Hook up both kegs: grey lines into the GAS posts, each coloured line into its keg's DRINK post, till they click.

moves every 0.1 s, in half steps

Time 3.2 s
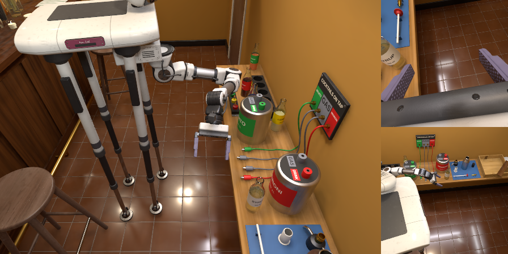C543 R514679395489560421401487504110e549670524

hold
B496502494
B488508480
B478516463
B471522451
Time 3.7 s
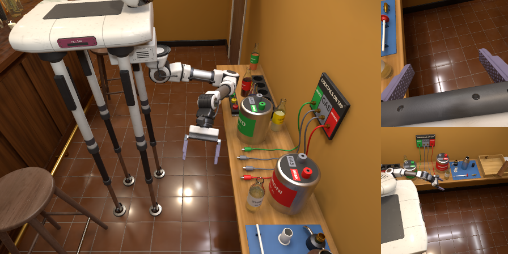C543 R499679391483560422402487511110e545670518

B470522450
B476517460
B486510477
B496503490
B501499489
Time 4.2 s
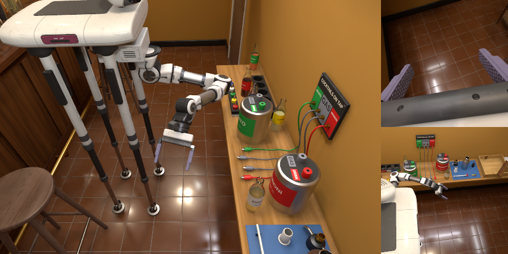C543 R477679386475560424403487521110e534670507

B502499478
B501500464
B500500453
B500500444
B500500437
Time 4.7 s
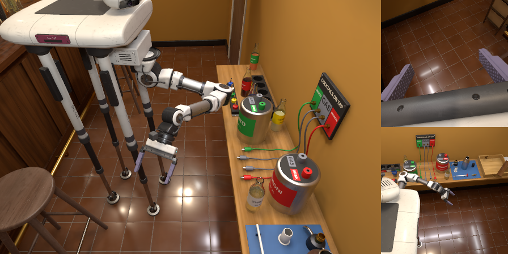C543 R455679373463560429408487537110e532670486

B500500430
B499500426
B499500424
B500500424
B500500426
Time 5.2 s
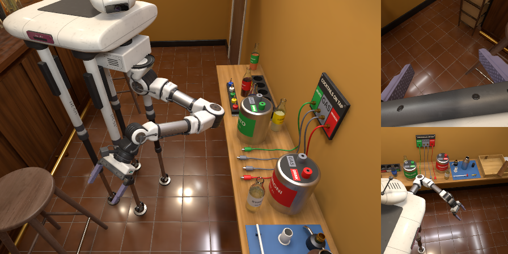C543 R418679360447560440420487558110e519670448

B500500430
B500500436
B500500443
B500500452
B500500462
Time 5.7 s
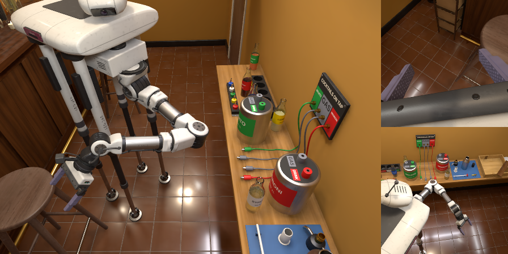C543 R380679357434560455436487576110e500670420

B500500474
B500500486
hold
hold
hold
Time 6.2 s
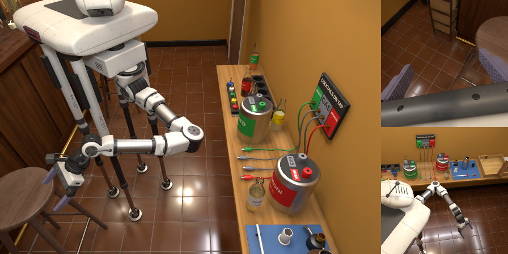C543 R374679358433560457439487578110e495670414

hold
hold
R526504512504498500480
R556508526508496502460
R578510538510494504500
R588510542512492502460
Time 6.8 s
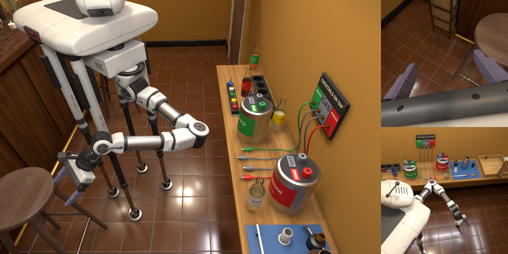C543 R385681362433561458437482576087e502673424

R594512544512492502463
R596512546514492502462
R596514546514492504500
R596514546514490502500
R596514546516490502500
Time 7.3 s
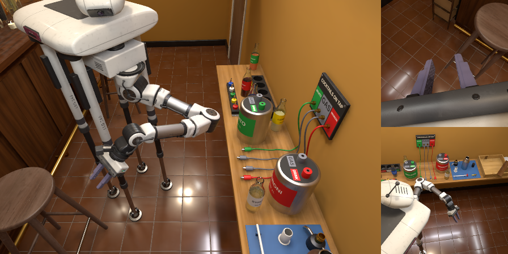C543 R410684374435564460431473567035e515677451

R598514544516490502500
R598514544516490504500
R598514544516490502500e502518604
R600514544516488502500
R600514544518488502500
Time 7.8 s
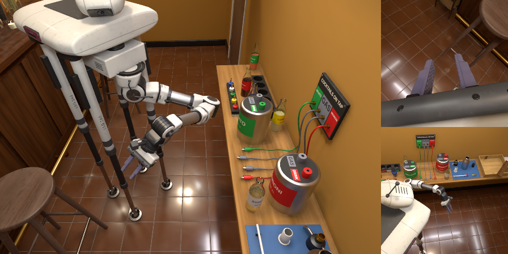C543 R437687386437568463426462556035e517682480

R600514544518488502500
R598514542518488502500
R600514542518486502500
R600514542518486502500
R600514544520486502500
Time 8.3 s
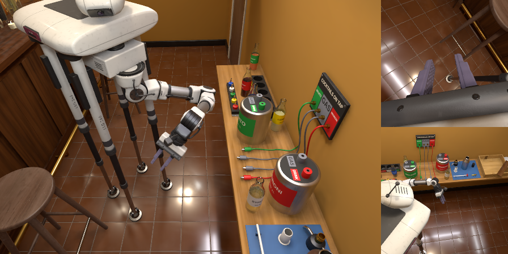C543 R463691397440572466421452539035e514681501

R600514544520484502500
R600514542520482502500e488486540
R600514542522482502500
R600516542522480500500
R600516540522480500500
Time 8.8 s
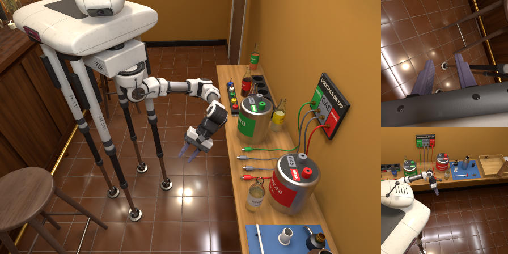C543 R490695409443577471418445516035e511676512

R600516540524478502500
R600516540526476502500
R598516538528474500500
R594514536528472498500
R586514532526472498500
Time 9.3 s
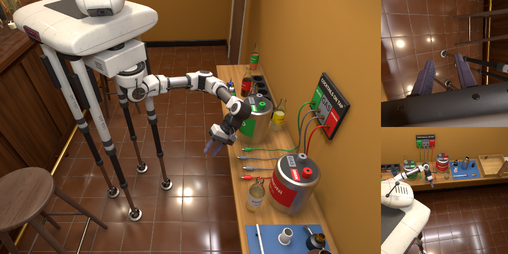C543 R514698418448582476418444488035e512667515

R578514530526472498500
R572514526526470498500
R566514524524470498500
R560514520524470498500
R554514516524470498500
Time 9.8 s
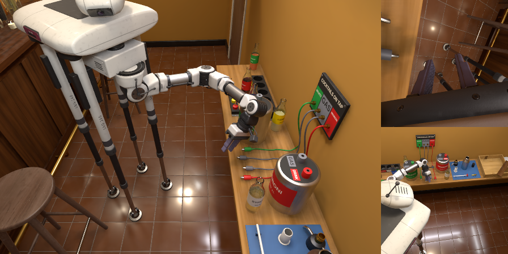C543 R536702426454587483427452451035e514659512

R548512514524470496500
R542512514522470496500
R536512512522470494500
R532514510522470494500
R528512506522468494500
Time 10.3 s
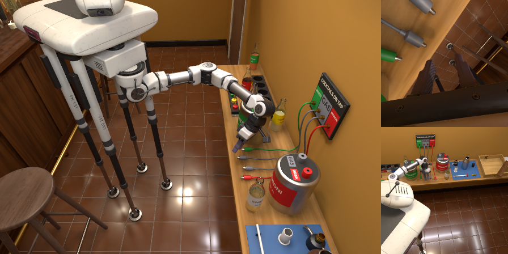C543 R546706429461591490442467426035e516654509

R522512504520468496500
R518514504520468494500
R516514504520468492500
R512512502520468492500
R508514502518470494500
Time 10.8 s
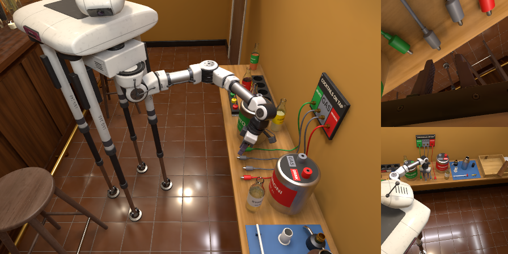C543 R552709430469595497469487406035e517650506

R506514502516472494500e502496494
R504512500514474494500e502496494
R502508500512478494500e504498498
R502506500508484494500
R500504500504492498500
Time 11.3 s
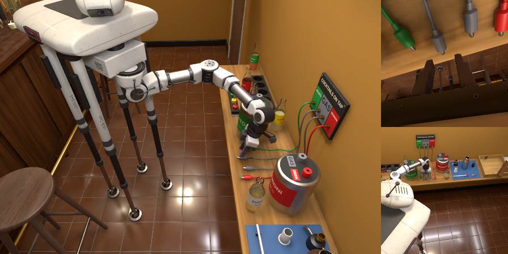C543 R552712430474596502488499401035e518649504

hold
R500500500500500500500
hold
R502502502
R508516504
R516532506
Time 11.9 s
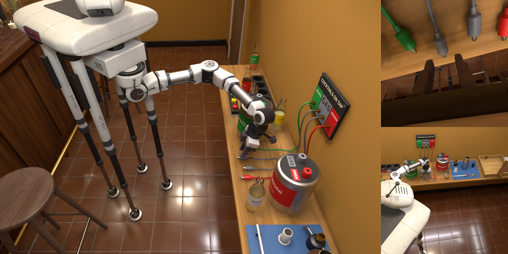C543 R554714430474597502491500400035e518649504

R514540504
R508542502
R502536500
R500526500
R500512500
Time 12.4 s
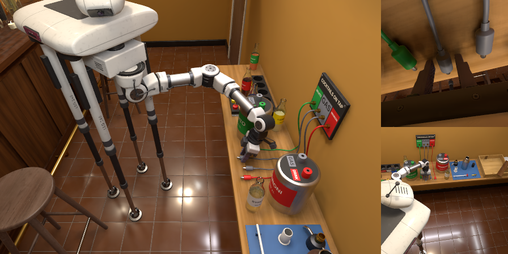C543 R555723431474597502491500400035e518654503

R500504500
hold
R500500500500500500465
hold
hold
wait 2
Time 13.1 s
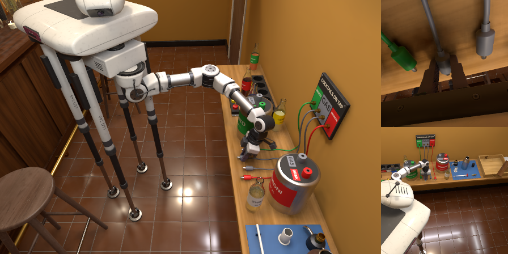C543 R555724431474597502491500400019e518654503

hold
hold
hold
R500474500500498498500
R500446500502498496500
R502422504502498488500
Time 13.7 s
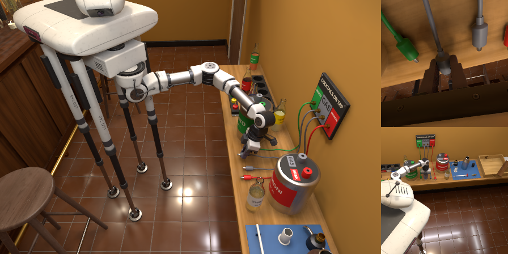C543 R555718431476597503491500400019e518651504

R502410506504496482500
R504400510504494476500
R506396512506492472500
R508394518506492470500
R510396522506492468500
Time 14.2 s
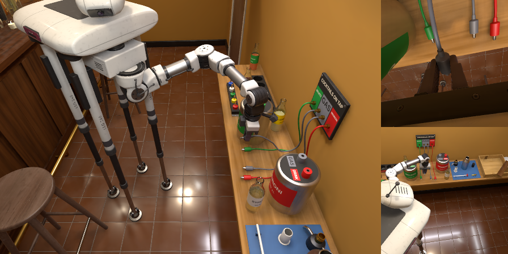C543 R557689434501600506499506400019e514633510

R512402530506490466500
R514412536506490464500e466440530
R516424540508492462500e464450532
R518436542508492462500e468470534
R518444544508490464500e474490536
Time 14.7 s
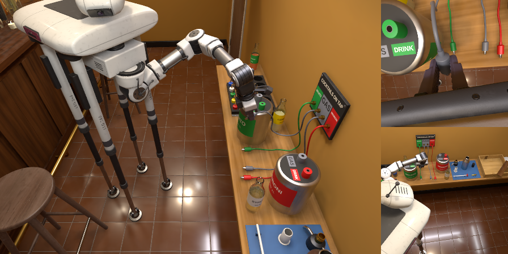C543 R561668444534593513510510401019e505618519

R520452548506490464500e474494536
R522462550506490462500e476506538
R522466552508490462500e478510538
R522474552508490462500
R524478554506492464500
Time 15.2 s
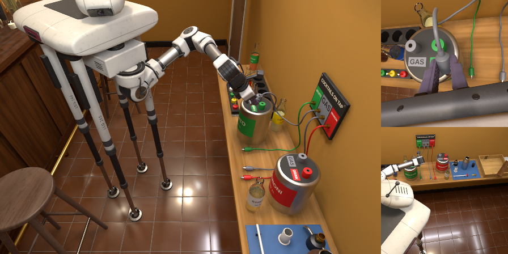C543 R567658458561576522523510403019e498619528

R524484552506492464500
R524488550508490462500e480514530
R524490548508490462500e490534528
R524492544506490462500e490528524
R524494542506490464500
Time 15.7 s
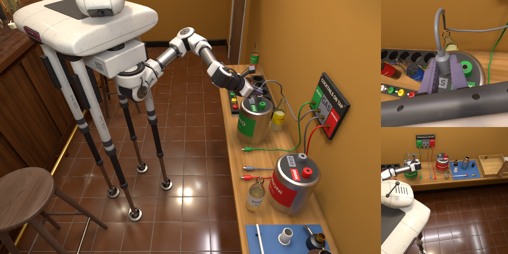C543 R573655471581550532534505406019e493622536

R522496536508492464500
R518498526506492468500
R516498520504494474500
R514498514504496480500e502494496
R512500512504496486500e502486492
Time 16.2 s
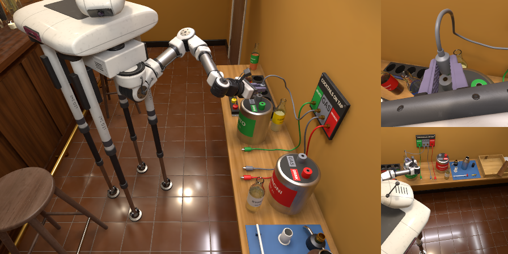C543 R578655477588527539540501408019e492623537

R508500506e502488494
hold
hold
hold
R498506504
R498512510
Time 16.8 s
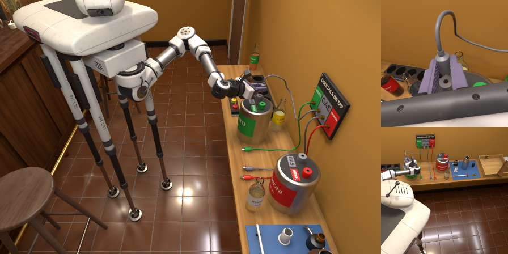C543 R579655478588526540541500409019e493622537

R498514510
R498514508
R498512504
R500512502
R500512500
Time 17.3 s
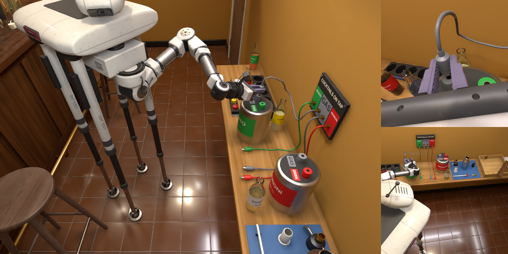C543 R578659479588526540541500409019e492624538

R500516500
R500518500498500502500
R500528500
R502530500498500508500
hold
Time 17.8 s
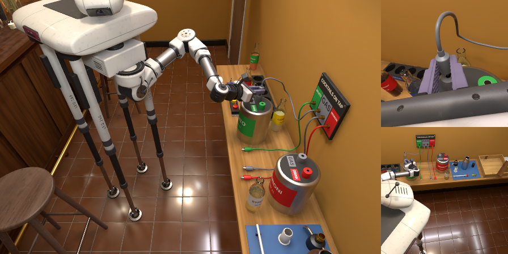C543 R578660479589523540541499409019e493625538

hold
R502516500
R502502500498500508500
R502486496
R502470492
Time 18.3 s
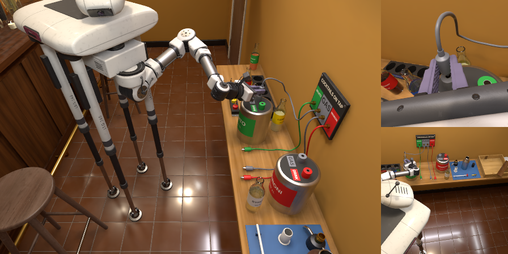C543 R579659479588527540541500409019e492624538

R502468490500500498500
R504480488e504484488
R504492492
R502496496
R500498500500500498500
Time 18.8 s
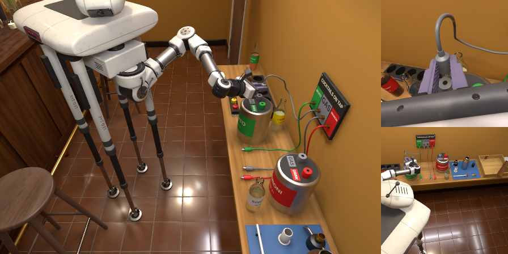C543 R579654477588526540541500409019e493621536

hold
hold
R496508504
R490514508
R490516510
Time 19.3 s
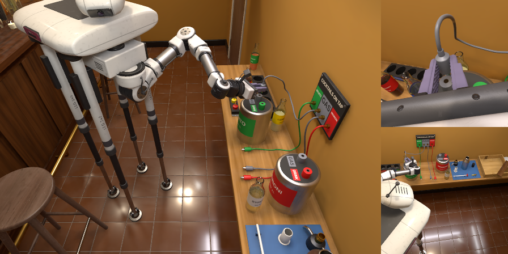C543 R578655478588526540541500409019e492622537

R494514508
R498514504
R498512502500500502500
R500514500
R500516500
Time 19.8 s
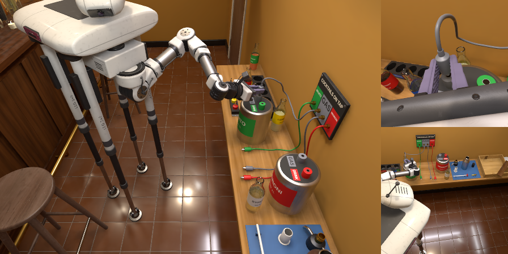C543 R577659479588526540541500409019e492624538

R500520500500500502500
R500520500
R500518500498500504500
hold
hold
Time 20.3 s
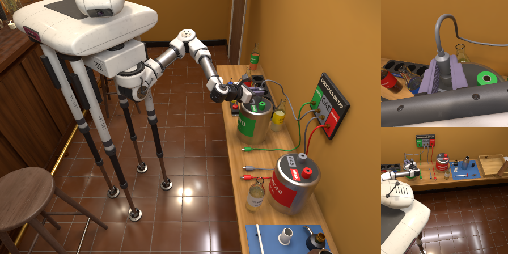C543 R578661479588526540541500409019e493625538

hold
R500520500498500506500
R502528500498500508500
R502536502496500508500
R502540502496500510500
R504544502496500512500
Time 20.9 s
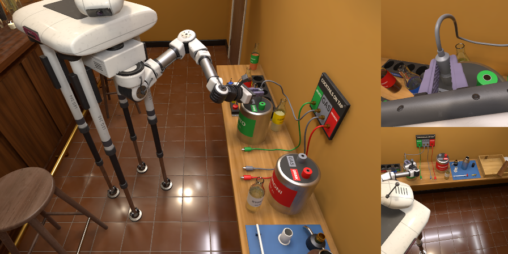C543 R578663479588527539541499409019e493626538

R504546502496500514500
R504540502
R504538502
R502524500498500510500
R502510500500500506500
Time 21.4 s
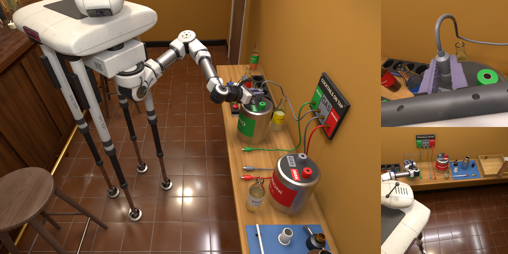C543 R578663479588527539541499409019e493627538

R500502500500500504500
R500496500500500502500
R500494500
hold
hold
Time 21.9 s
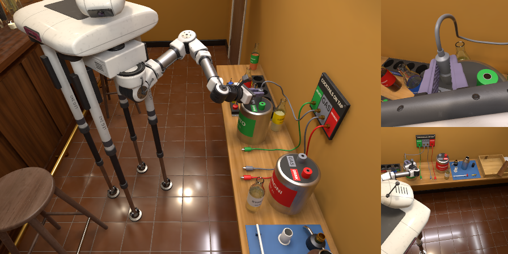C543 R578663479588528540541500409019e493627538

R500498500502500500516
R498500500e502492496
R498500500500500500500
hold
hold
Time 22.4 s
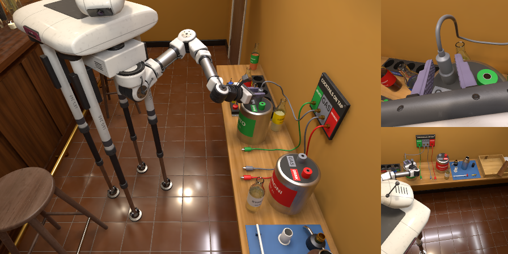C543 R577663479588528540541500409035e493626538

hold
R500502500
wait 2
R478494488
R454486476500502504500
R436480462498504510500
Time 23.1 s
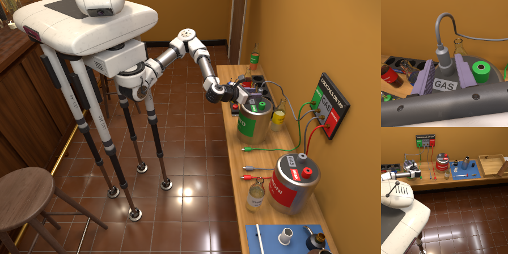C543 R571661476587530539540501408035e493625538

R430480454496506516500
R426482442494508520500e504480488
R428488434494510524500
R434500428494512528500
R444518426492514532500
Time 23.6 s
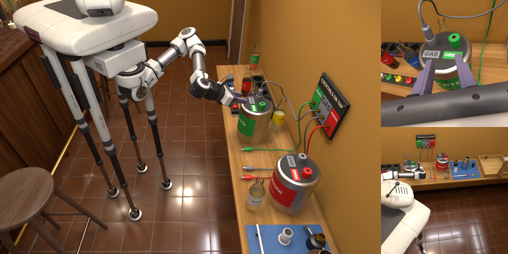C543 R552659459582549529531504405035e495621534

R460544430490514532500
R474566438492514532500
R490586450492514532500
R502596462492512530500
R512600474492510526500
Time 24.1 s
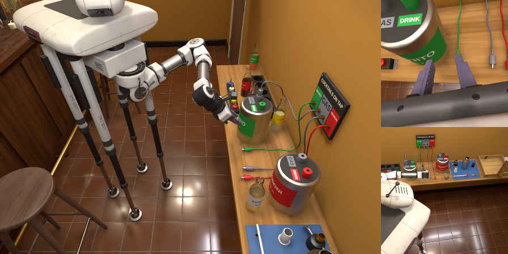C543 R548679446567572516519504402035e504632528

R516600482494510524500
R520598488494510522500
R524596494494510520500
R524586498494510520500
R524572500494508518500
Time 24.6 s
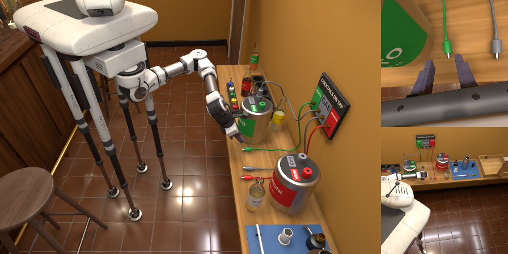C543 R554704444552585507509502400035e506647528

R520554500494506514500
R516540500496506512500
R510522500
hold
R500500500
hold
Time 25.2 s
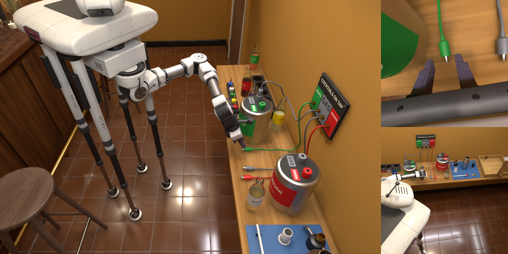C543 R557711444547588503506500400035e505652529

R500502500
R504512500500502492500
R510522500500502484500
R516532502500502484500
R520536502502502486500
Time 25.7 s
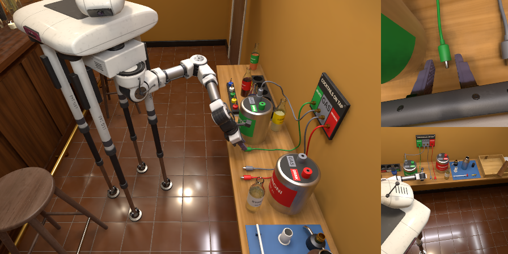C543 R560717444555584503505500400035e505655530

R522534502
R520528500
R516522502
R510516498500500502490
R508508482500500510500
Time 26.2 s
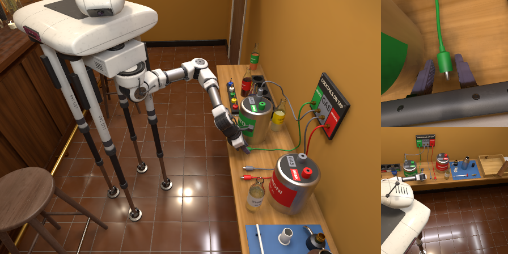C543 R564723444556582503504501400035e506658528

R504504464500500520500
R504502460500498528500
R502502464500498534500
R502502470500500536500
R500502478500500538500
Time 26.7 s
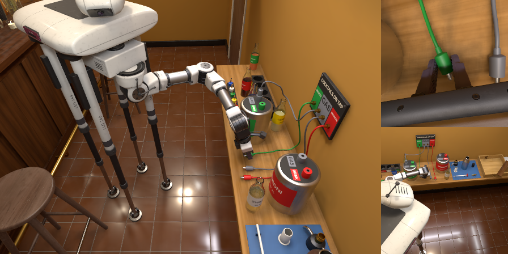C543 R565724434530595504505503400025e512658517

R500502484500498538500
R500502486500498536500
R498502490500500536500
R498502494500500536500
R500500496500498536500
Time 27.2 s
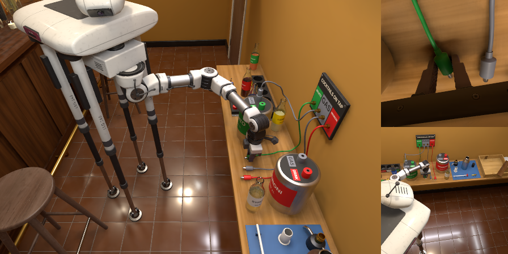C543 R564724432496600504504505400025e517660506

R500498496500498536500
R498496498500498532500
R498496500500498526500
R500498500500500514500
R500500500500500504500
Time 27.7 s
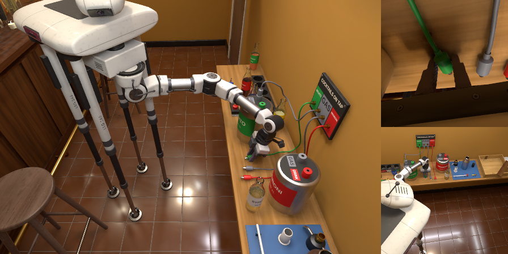C543 R564724431474596504504506400025e519661497

R500500500
R500500500500500500490
R502500500500500500475
hold
R500500500
hold
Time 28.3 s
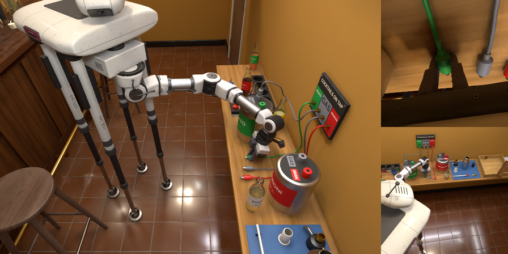C543 R564724431474596504504506400019e519661497

hold
hold
hold
hold
R500476500500500496500
R502452502502498492500
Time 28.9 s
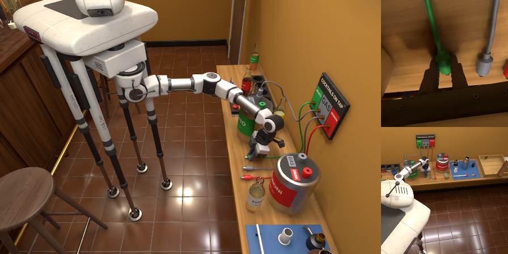C543 R564722431475597504505506400019e519660497

R502430504504498486500
R502418504506496480500
R504408508506496472500
R504402512506494468500
R504404514508494466500
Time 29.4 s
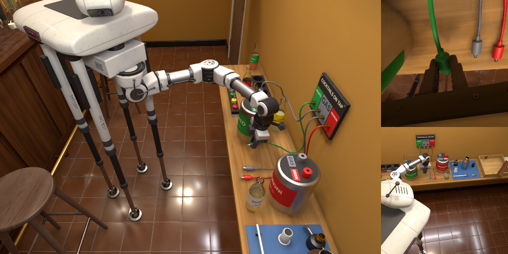C543 R565700433495600508510508401019e518646504

R506406516508494466500
R506414520508494466500
R508420524508496466500
R508428526508496464500
R508434526508494464500
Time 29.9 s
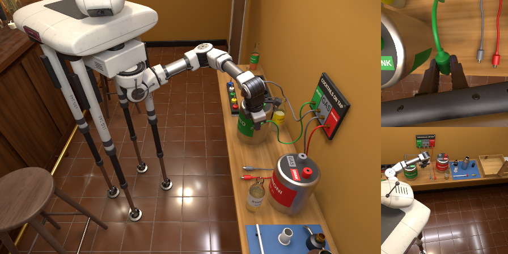C543 R567677438527595515518510402019e512630512

R510442528508494466500
R512448530508494466500
R512454532508494464500e478472522
R510458532508494464500
R512464532508494464500
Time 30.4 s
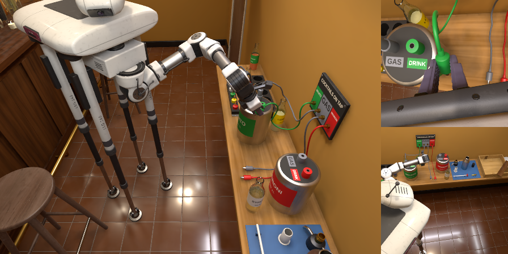C543 R569663446555580523527510404019e506620518

R512470532510494466500
R514476532510496466500
R514480532508494464500
R514484530508494464500
R516488528508494464500e496508512
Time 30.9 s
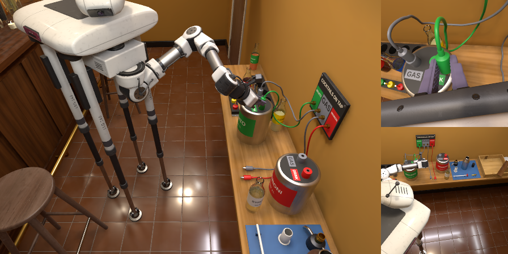C543 R573657455576557532535507406019e501616522

R516490524508496466500e504526512
R516494522508496468500e506524508
R514496518506496470500
R512498512506496474500
R512498510504496482500
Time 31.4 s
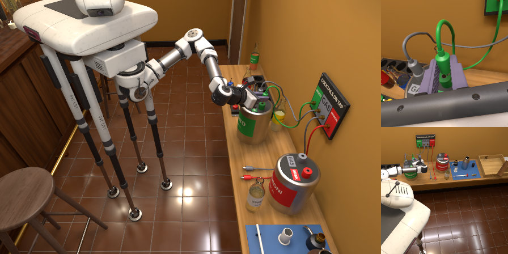C543 R577655460587531538540501408019e502620524

R512498508502498488500
hold
R502500502
hold
R500500500
R500502500
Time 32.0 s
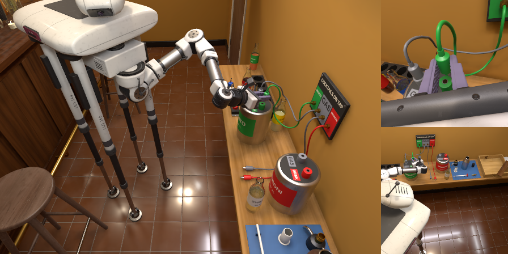C543 R579655461588527539540500409019e503620523

R498506504
R494510510
R494514512
R496514508
R498514504
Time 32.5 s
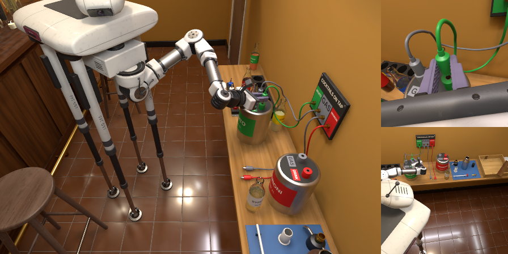C543 R578658463588526539540500409019e502621525

R498512502
R500512502
R500514500
R500518500500500502500
R502524502500498504500
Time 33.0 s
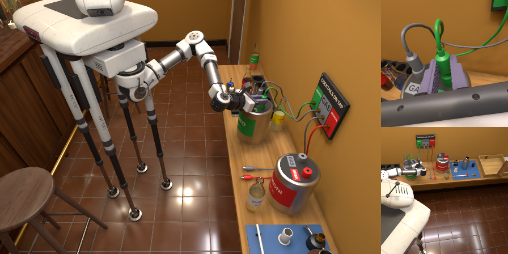C543 R577661463588527539540500409019e503623525

R502520502
hold
hold
R502522502498500506500
R502532502496500508500
R502536502496500510500
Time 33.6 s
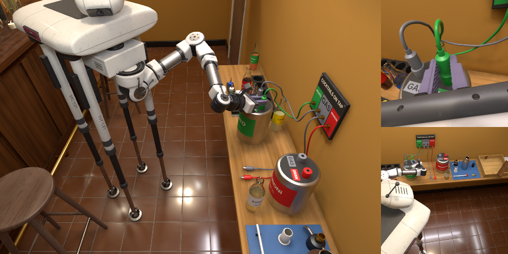C543 R577663463588527539541499409019e503624525

R504540502
R504540502498500512500
R504544502
hold
R504542502
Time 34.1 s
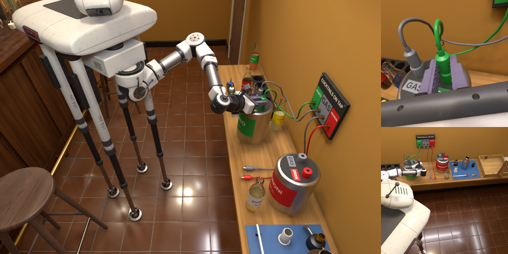C543 R577663463588526539541499409019e504625525

R504528502498500512500
R502514502500500508500
R502504500500500506500
R500498500500500504500
R500496500
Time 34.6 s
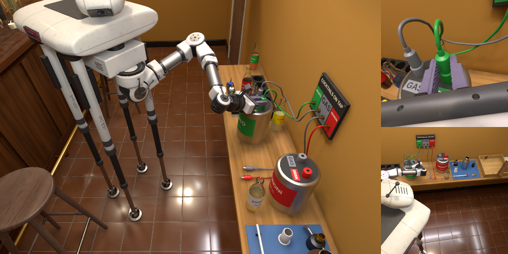C543 R577663463588527539541500409019e503625525

hold
hold
R500498500500500500516
R500500500
hold
hold
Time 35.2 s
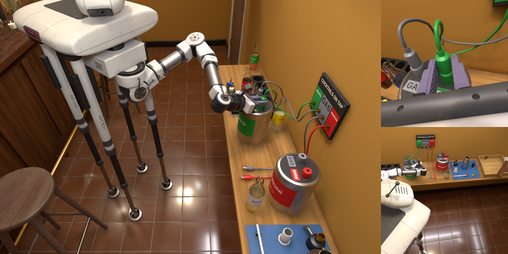C543 R577663463588528539541500409030e503624525

hold
hold
hold
hold
R488500488500502508500e498488498
R476498476498504516500
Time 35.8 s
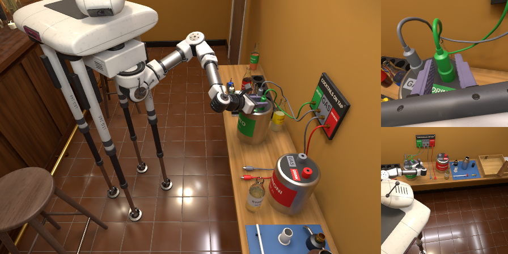C543 R576663461587531538540501408035e503624525

R472498466496506524500
R474504460494508530500
R476508450494508534500
R476512444494508536500
R480516440494508536500
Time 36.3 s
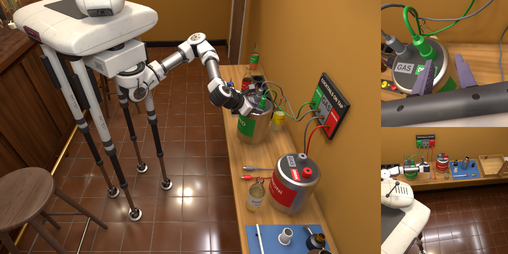C543 R569664451578554531533507406035e506623521

R482520438492510536500
R482524436492510536500
R484528438494508536500
R486534440494508536500
R486536442492510534500
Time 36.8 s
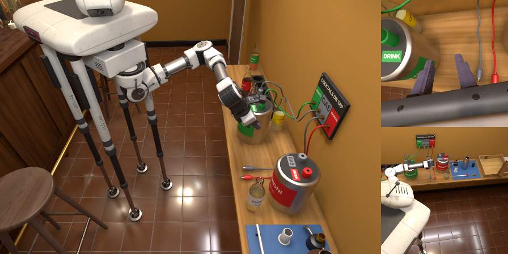C543 R564672433555581521521511403035e513628510

R488540446492510534500
R490544452492508536500
R492548456494508536500
R492550462494510536500
R492552468492510536500
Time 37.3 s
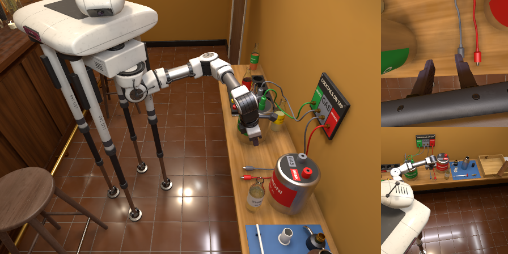C543 R562685421527596512509510401035e518637500

R494554474492508536500
R496556478492508534500
R496558482494510534500
R496558488494510536500
R498556492494508534500
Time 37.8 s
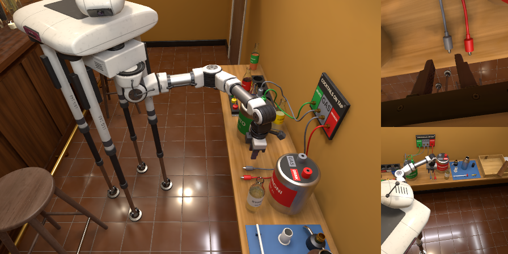C543 R560700416495600506498505400035e521649493

R498552496494508530500
R498544498494508528500
R500534500494506522500
R500526500496504516500
R498514500
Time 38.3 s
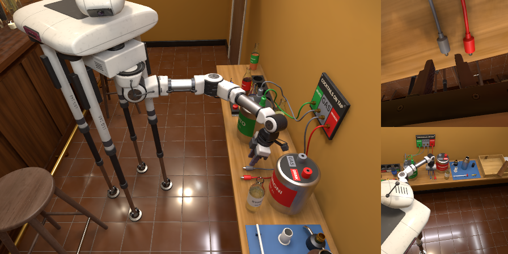C543 R560709415475597502492500400035e521657488

R500504500500500504500
R500500500
hold
R500502500
R500514500500498498500
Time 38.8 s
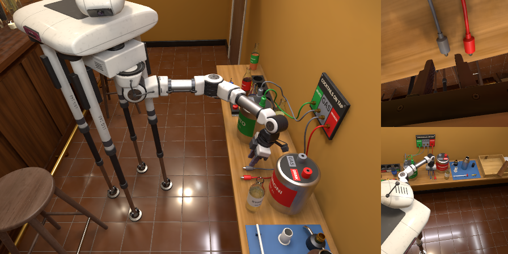C543 R560710415473596502492500400035e521657487

R500528498
R500538498
R500540500
R500538500500498498500
R500532500
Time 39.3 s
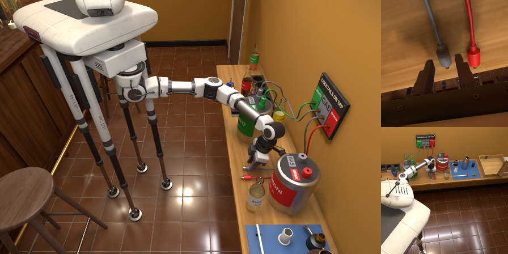C543 R560720415475597502494500400035e521662487

R500526500500500500500
R500520500
hold
hold
R500500500500500500465
hold
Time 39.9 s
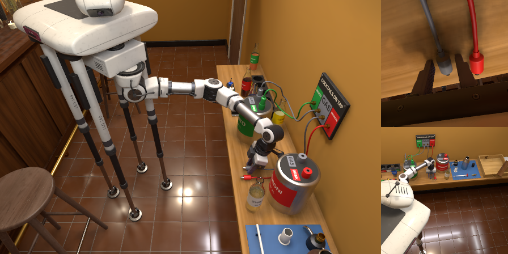C543 R560723415475597502493500400035e521664487

hold
hold
hold
hold
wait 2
R502476500500500494500
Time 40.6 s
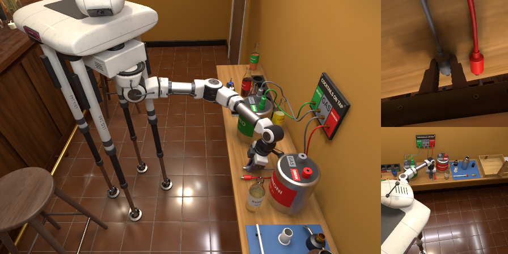C543 R560724415474597502493500400019e521664487

R502452498498502486500
R506432496496504478500
R508422492494504472500e498466530
R512412488492504466500
R516408484492504464500
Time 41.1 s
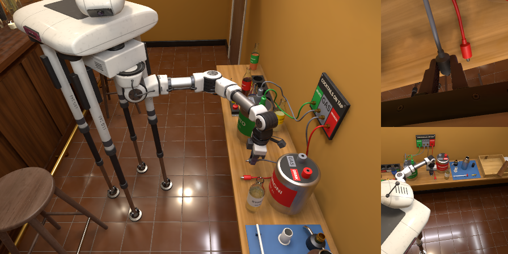C543 R562706413496600498490498401019e520655494

R520408480494506464500
R524410476494506462500
R526414474492506462500
R528416470492506462500
R532424468492504462500
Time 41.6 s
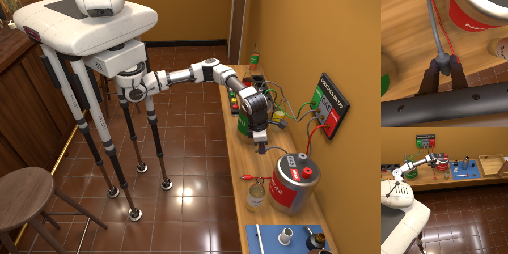C543 R568682407530595490484495401019e520642497

R534428466492504462500
R536434464494506462500
R536440464494506462500
R538448464492506462500
R538456464492506462500
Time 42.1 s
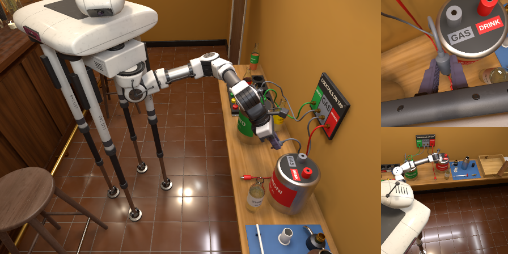C543 R577665397559579482478495403019e519634494

R538462464492504462500
R538466464492504462500
R538474466492506462500
R536480468492506462500
R534486472494506462500
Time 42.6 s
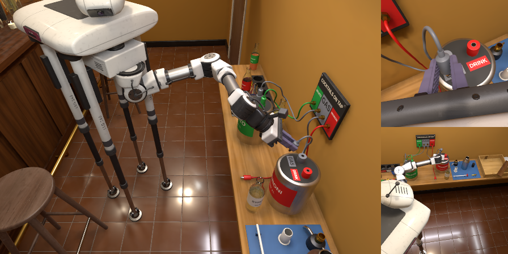C543 R587657388581553474472497404019e520634492

R532488474494506464500
R526492480494504468500
R522496486494504472500
R518498490496504480500
R514498494498502486500
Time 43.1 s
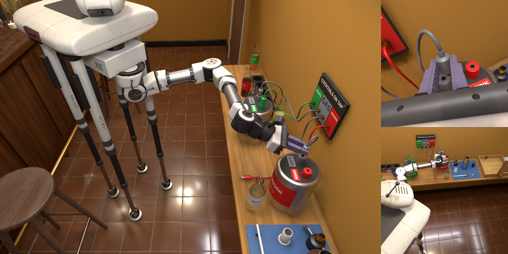C543 R594655383591528469468500405019e521640490

R508498496
hold
hold
hold
hold
R502504506
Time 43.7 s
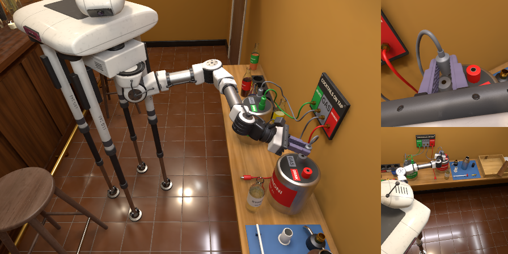C543 R595655383592525469467501405019e521641490

R502510514
R504514516498500500500
R502514512
R502514506
R500512502
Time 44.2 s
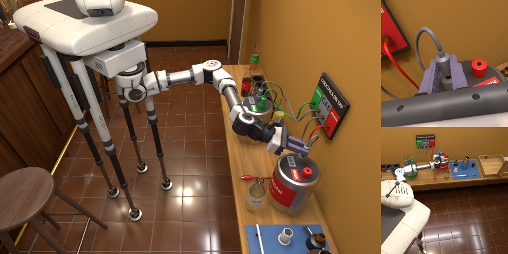C543 R596658386592525468467500405019e521643493

R500514502
R500516500500500502500
R502520500502500502500
R502524500502500504500
hold
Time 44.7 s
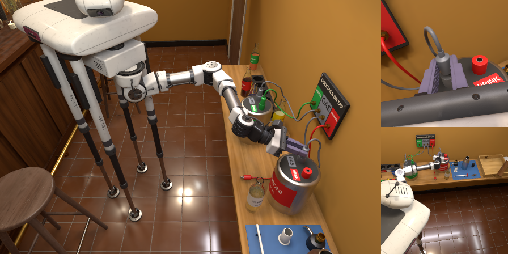C543 R596660386591525468467500405019e521645493

hold
R502516500
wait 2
R504524498502500506500
R504534498504500508500e500498498
R504540498504500508500
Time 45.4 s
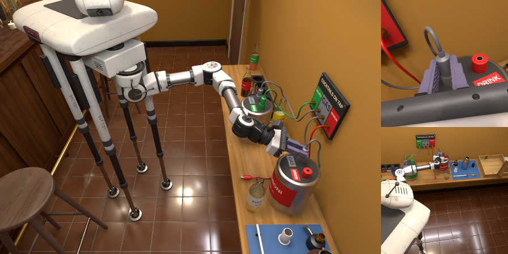C543 R596661386591526468467500406019e521645493

R504546498504500510500
R506550498504500512500
R506552498
R506552498504498512500
R506542498
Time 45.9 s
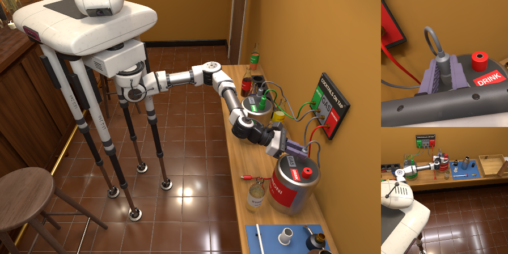C543 R596663386591526468467500406019e521646492

R504530498504498508500
R502514500502500506500
R502504500502500504500
R500496500500500502500
R500494500500500500500
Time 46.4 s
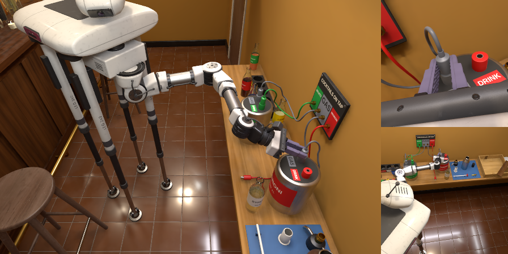C543 R596663386591526468467500406019e521645493

hold
hold
R500496500500500500516
R500498500
R500500500
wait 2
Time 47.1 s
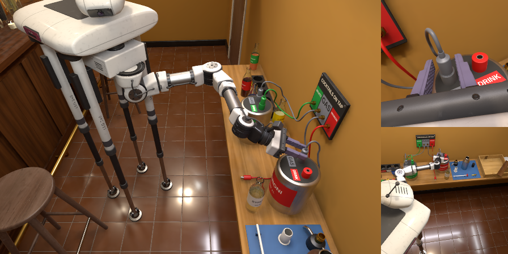C543 R596662386591526468467500406035e521645493

hold
hold
hold
R478498508500498506500
R458494516500496512500e496480514
R448494520502494522500e494470516
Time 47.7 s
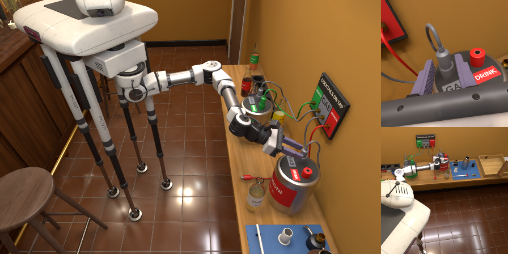C543 R592662387590530469468498405035e520644495

R446498520502492530500e494468512
R444506520502490536500
R446510522502490538500
R448516522504490538500
R450520522504490538500
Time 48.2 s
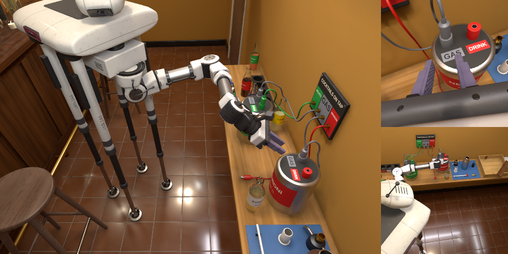C543 R577663393579557477478492403035e519638497

R452526520502490538500
R456530520502490538500
R460536518502490536500
R462538516502490536500
R466544514502490538500
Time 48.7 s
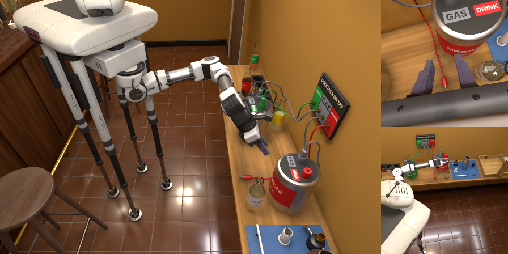C543 R566672398557581485490488401035e519640496

R470546512502490538500
R474550512504490538500
R476552510504492536500
R480554508502492536500
R484556508502490536500
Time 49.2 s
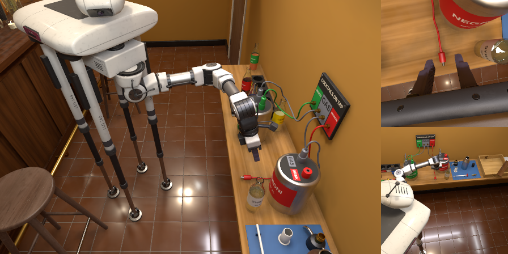C543 R559685401527596491502490401035e521647493

R486558506502490538500
R488560502502490538500
R492560502502490536500
R496558502502490536500
R498552502502492532500
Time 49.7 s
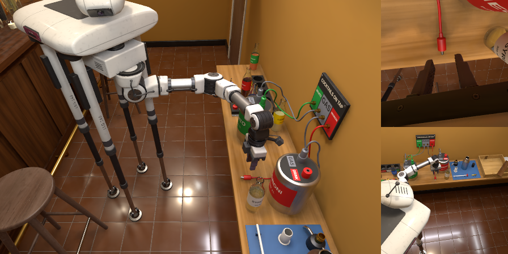C543 R556700402497600494513494401035e522657487

R498544500502492528500
R498534500502494522500
R498526500502496518500
R498514500500498510500
hold
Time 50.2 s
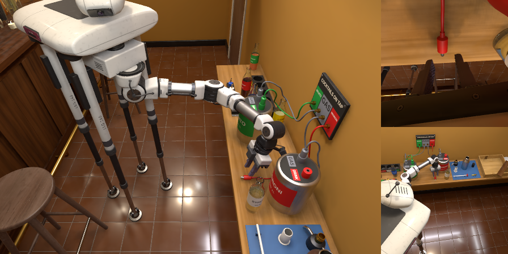C543 R555710402474597495519500402035e522662482

hold
R502500500
hold
R500502500
R500514500500502500500
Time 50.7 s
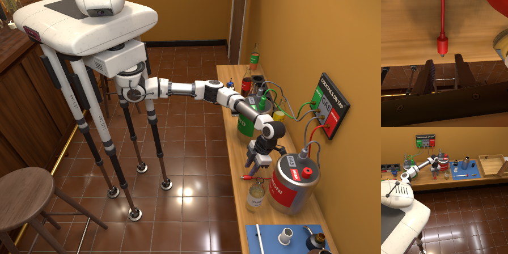C543 R556710403475597495519500402035e522662482

R500528500500504500500
R498540500
R498542500500502500500
R500538500500502500500
R500532500
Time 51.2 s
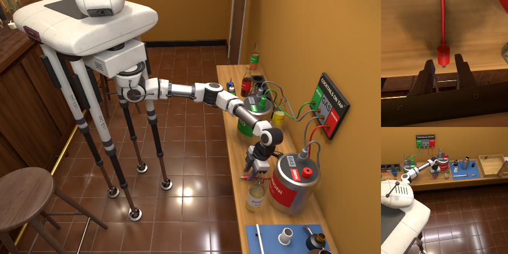C543 R556719403474597495517500401035e521666481

R500526500
R500520500
R500510500
R500504500
hold
R500500500500500500465
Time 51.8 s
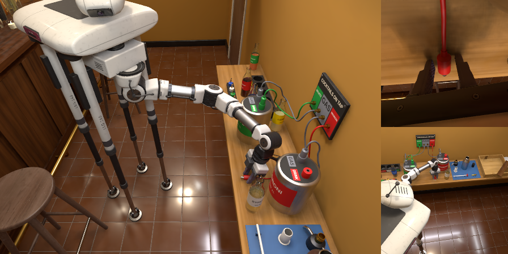C543 R555724403474597495517500401035e521668481

hold
hold
hold
hold
hold
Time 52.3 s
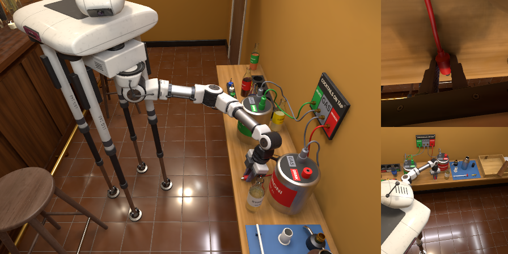C543 R555724403474597495517500401019e521668481

hold
hold
R494482502500502490500
R488464506498504482500
R486444508496506474500e500476544
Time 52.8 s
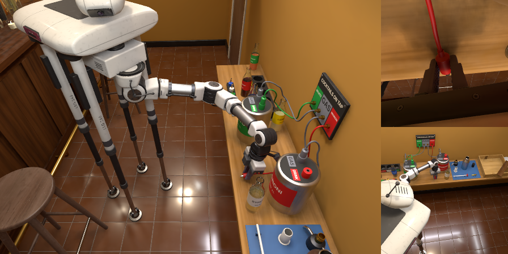C543 R554719403483598495515497401019e521666485

R490432506498508470500e498472542
R498418502498510466500
R506412498498510466500
R516408492496510464500
R522410486496510464500
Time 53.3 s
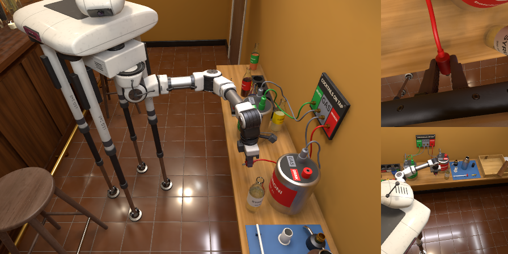C543 R555696403515599492504491400019e521655493

R528412482496510464500
R532414476496510462500
R538418470496510462500
R542422466498510462500
R544428462498510462500
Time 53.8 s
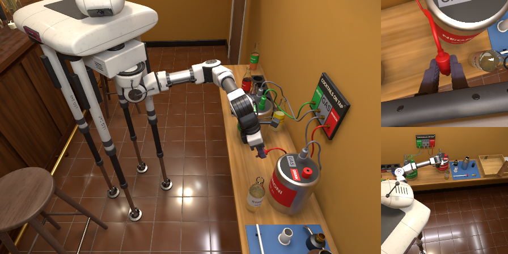C543 R565674395546588486491489401019e521641492

R544434458496510462500
R546442456496510462500
R546448452496510462500
R548456450496510462500
R548464450496512462500
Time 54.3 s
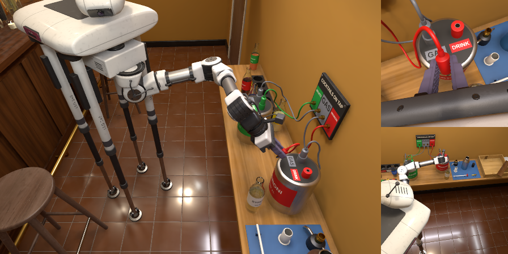C543 R577660383571567478479491403019e520635485

R548472452496512462500
R548478452496510462500
R548484454496510462500
R544488458496510464500
R540494468496510468500
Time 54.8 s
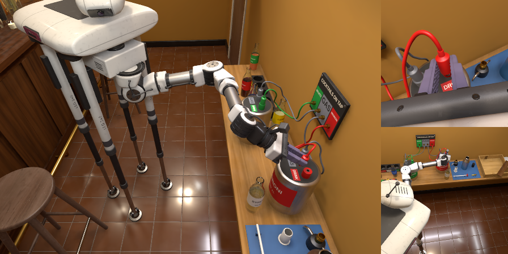C543 R589655371586539469468496405019e521637479

R534498476496508472500
R526500482498506478500
R518500488498504484500
R510500496
R504500500500502498500
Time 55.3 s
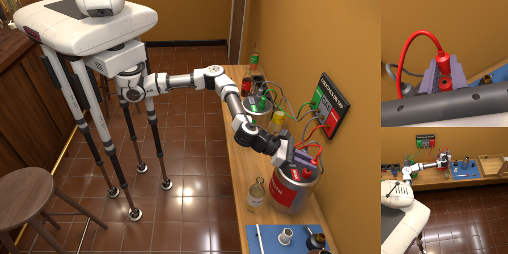C543 R594655367590526465464499407019e522641477

hold
hold
R502504506
R502510512
R502514514
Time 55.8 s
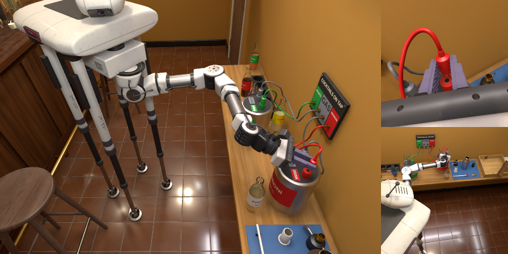C543 R595656368590526464463500407019e522641478

R502514510
R500514504
R500512502
R500514502
R502516502
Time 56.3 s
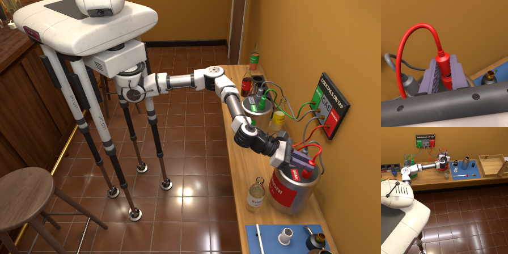C543 R595660370590526464463500407019e522643480

R502520500500500502500
R502520500502498504500
R502520500
R502518500502500504500
hold
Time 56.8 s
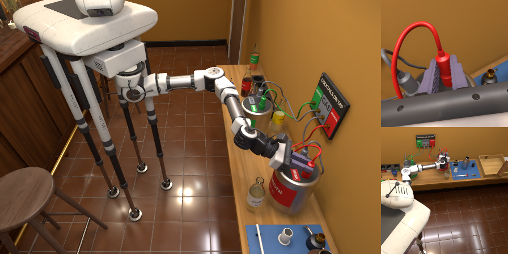C543 R595661370590526464463500407019e522645479

hold
R504522500502500506500
R504532500e500500498
R504538500504500508500e500502498
R504544498
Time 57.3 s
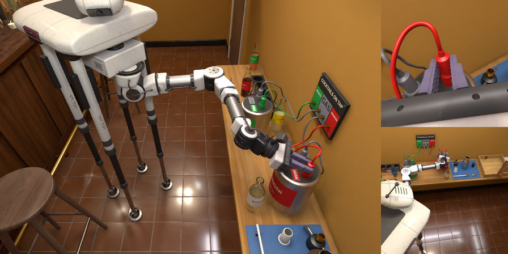C543 R595662370589527464463500407019e522644479

R506546498504498512500
R506550498
hold
R506540498
R504528500504500506500
R502512500502500504500
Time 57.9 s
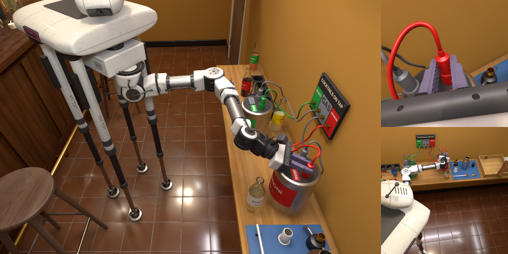C543 R595663370589527464463499407019e522645479

R502502500502500502500
R502494500500500500500
hold
hold
R500496500500500500516
R500498500
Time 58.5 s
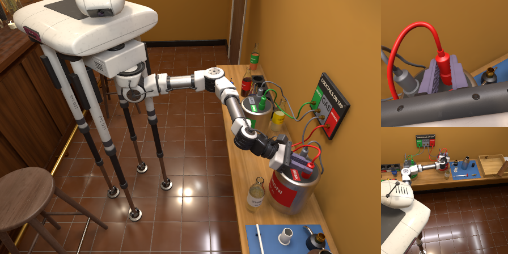C543 R595663370589527464463499407019e522645480

R500500500
hold
hold
hold
hold
hold
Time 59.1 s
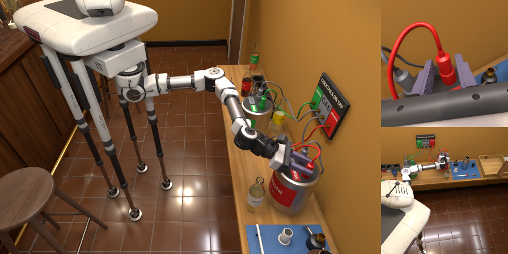C543 R595663370589527464463499407035e522645479

R484496506504500510500
R464490514506500520535
R448482522510500526500e494454518
R438482524512500530500e492448518
R430478526514500534500
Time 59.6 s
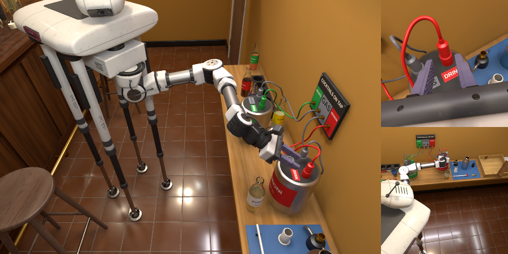C543 R583659374582547467463499407039e521637483

R426476530514500536500
R422472530516500536500
R420472530516500536500
R424472528514500534500
R430472528512500532500
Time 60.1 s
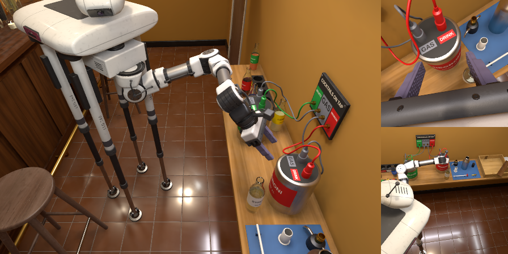C543 R563652382562574475463500407070e518626486

R442476524510500526500
R456480518508498518500
R476490510504498510500
R492496502
R500500500500500502500
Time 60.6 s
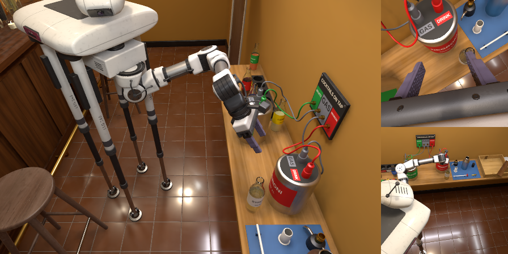C543 R555649386554582478463500407070e517623487

hold
hold
hold
hold
hold
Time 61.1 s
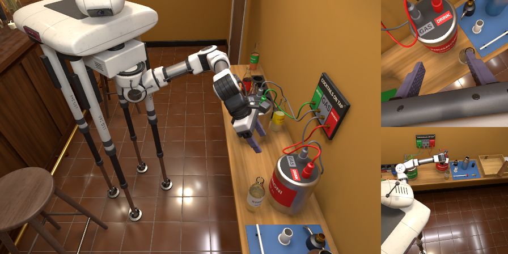C543 R555648386553582478463500407070e517623486

hold
hold
hold
hold
hold
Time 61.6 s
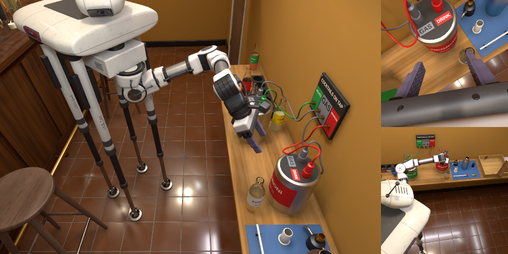C543 R555648386553582478463500407070e517623486

done
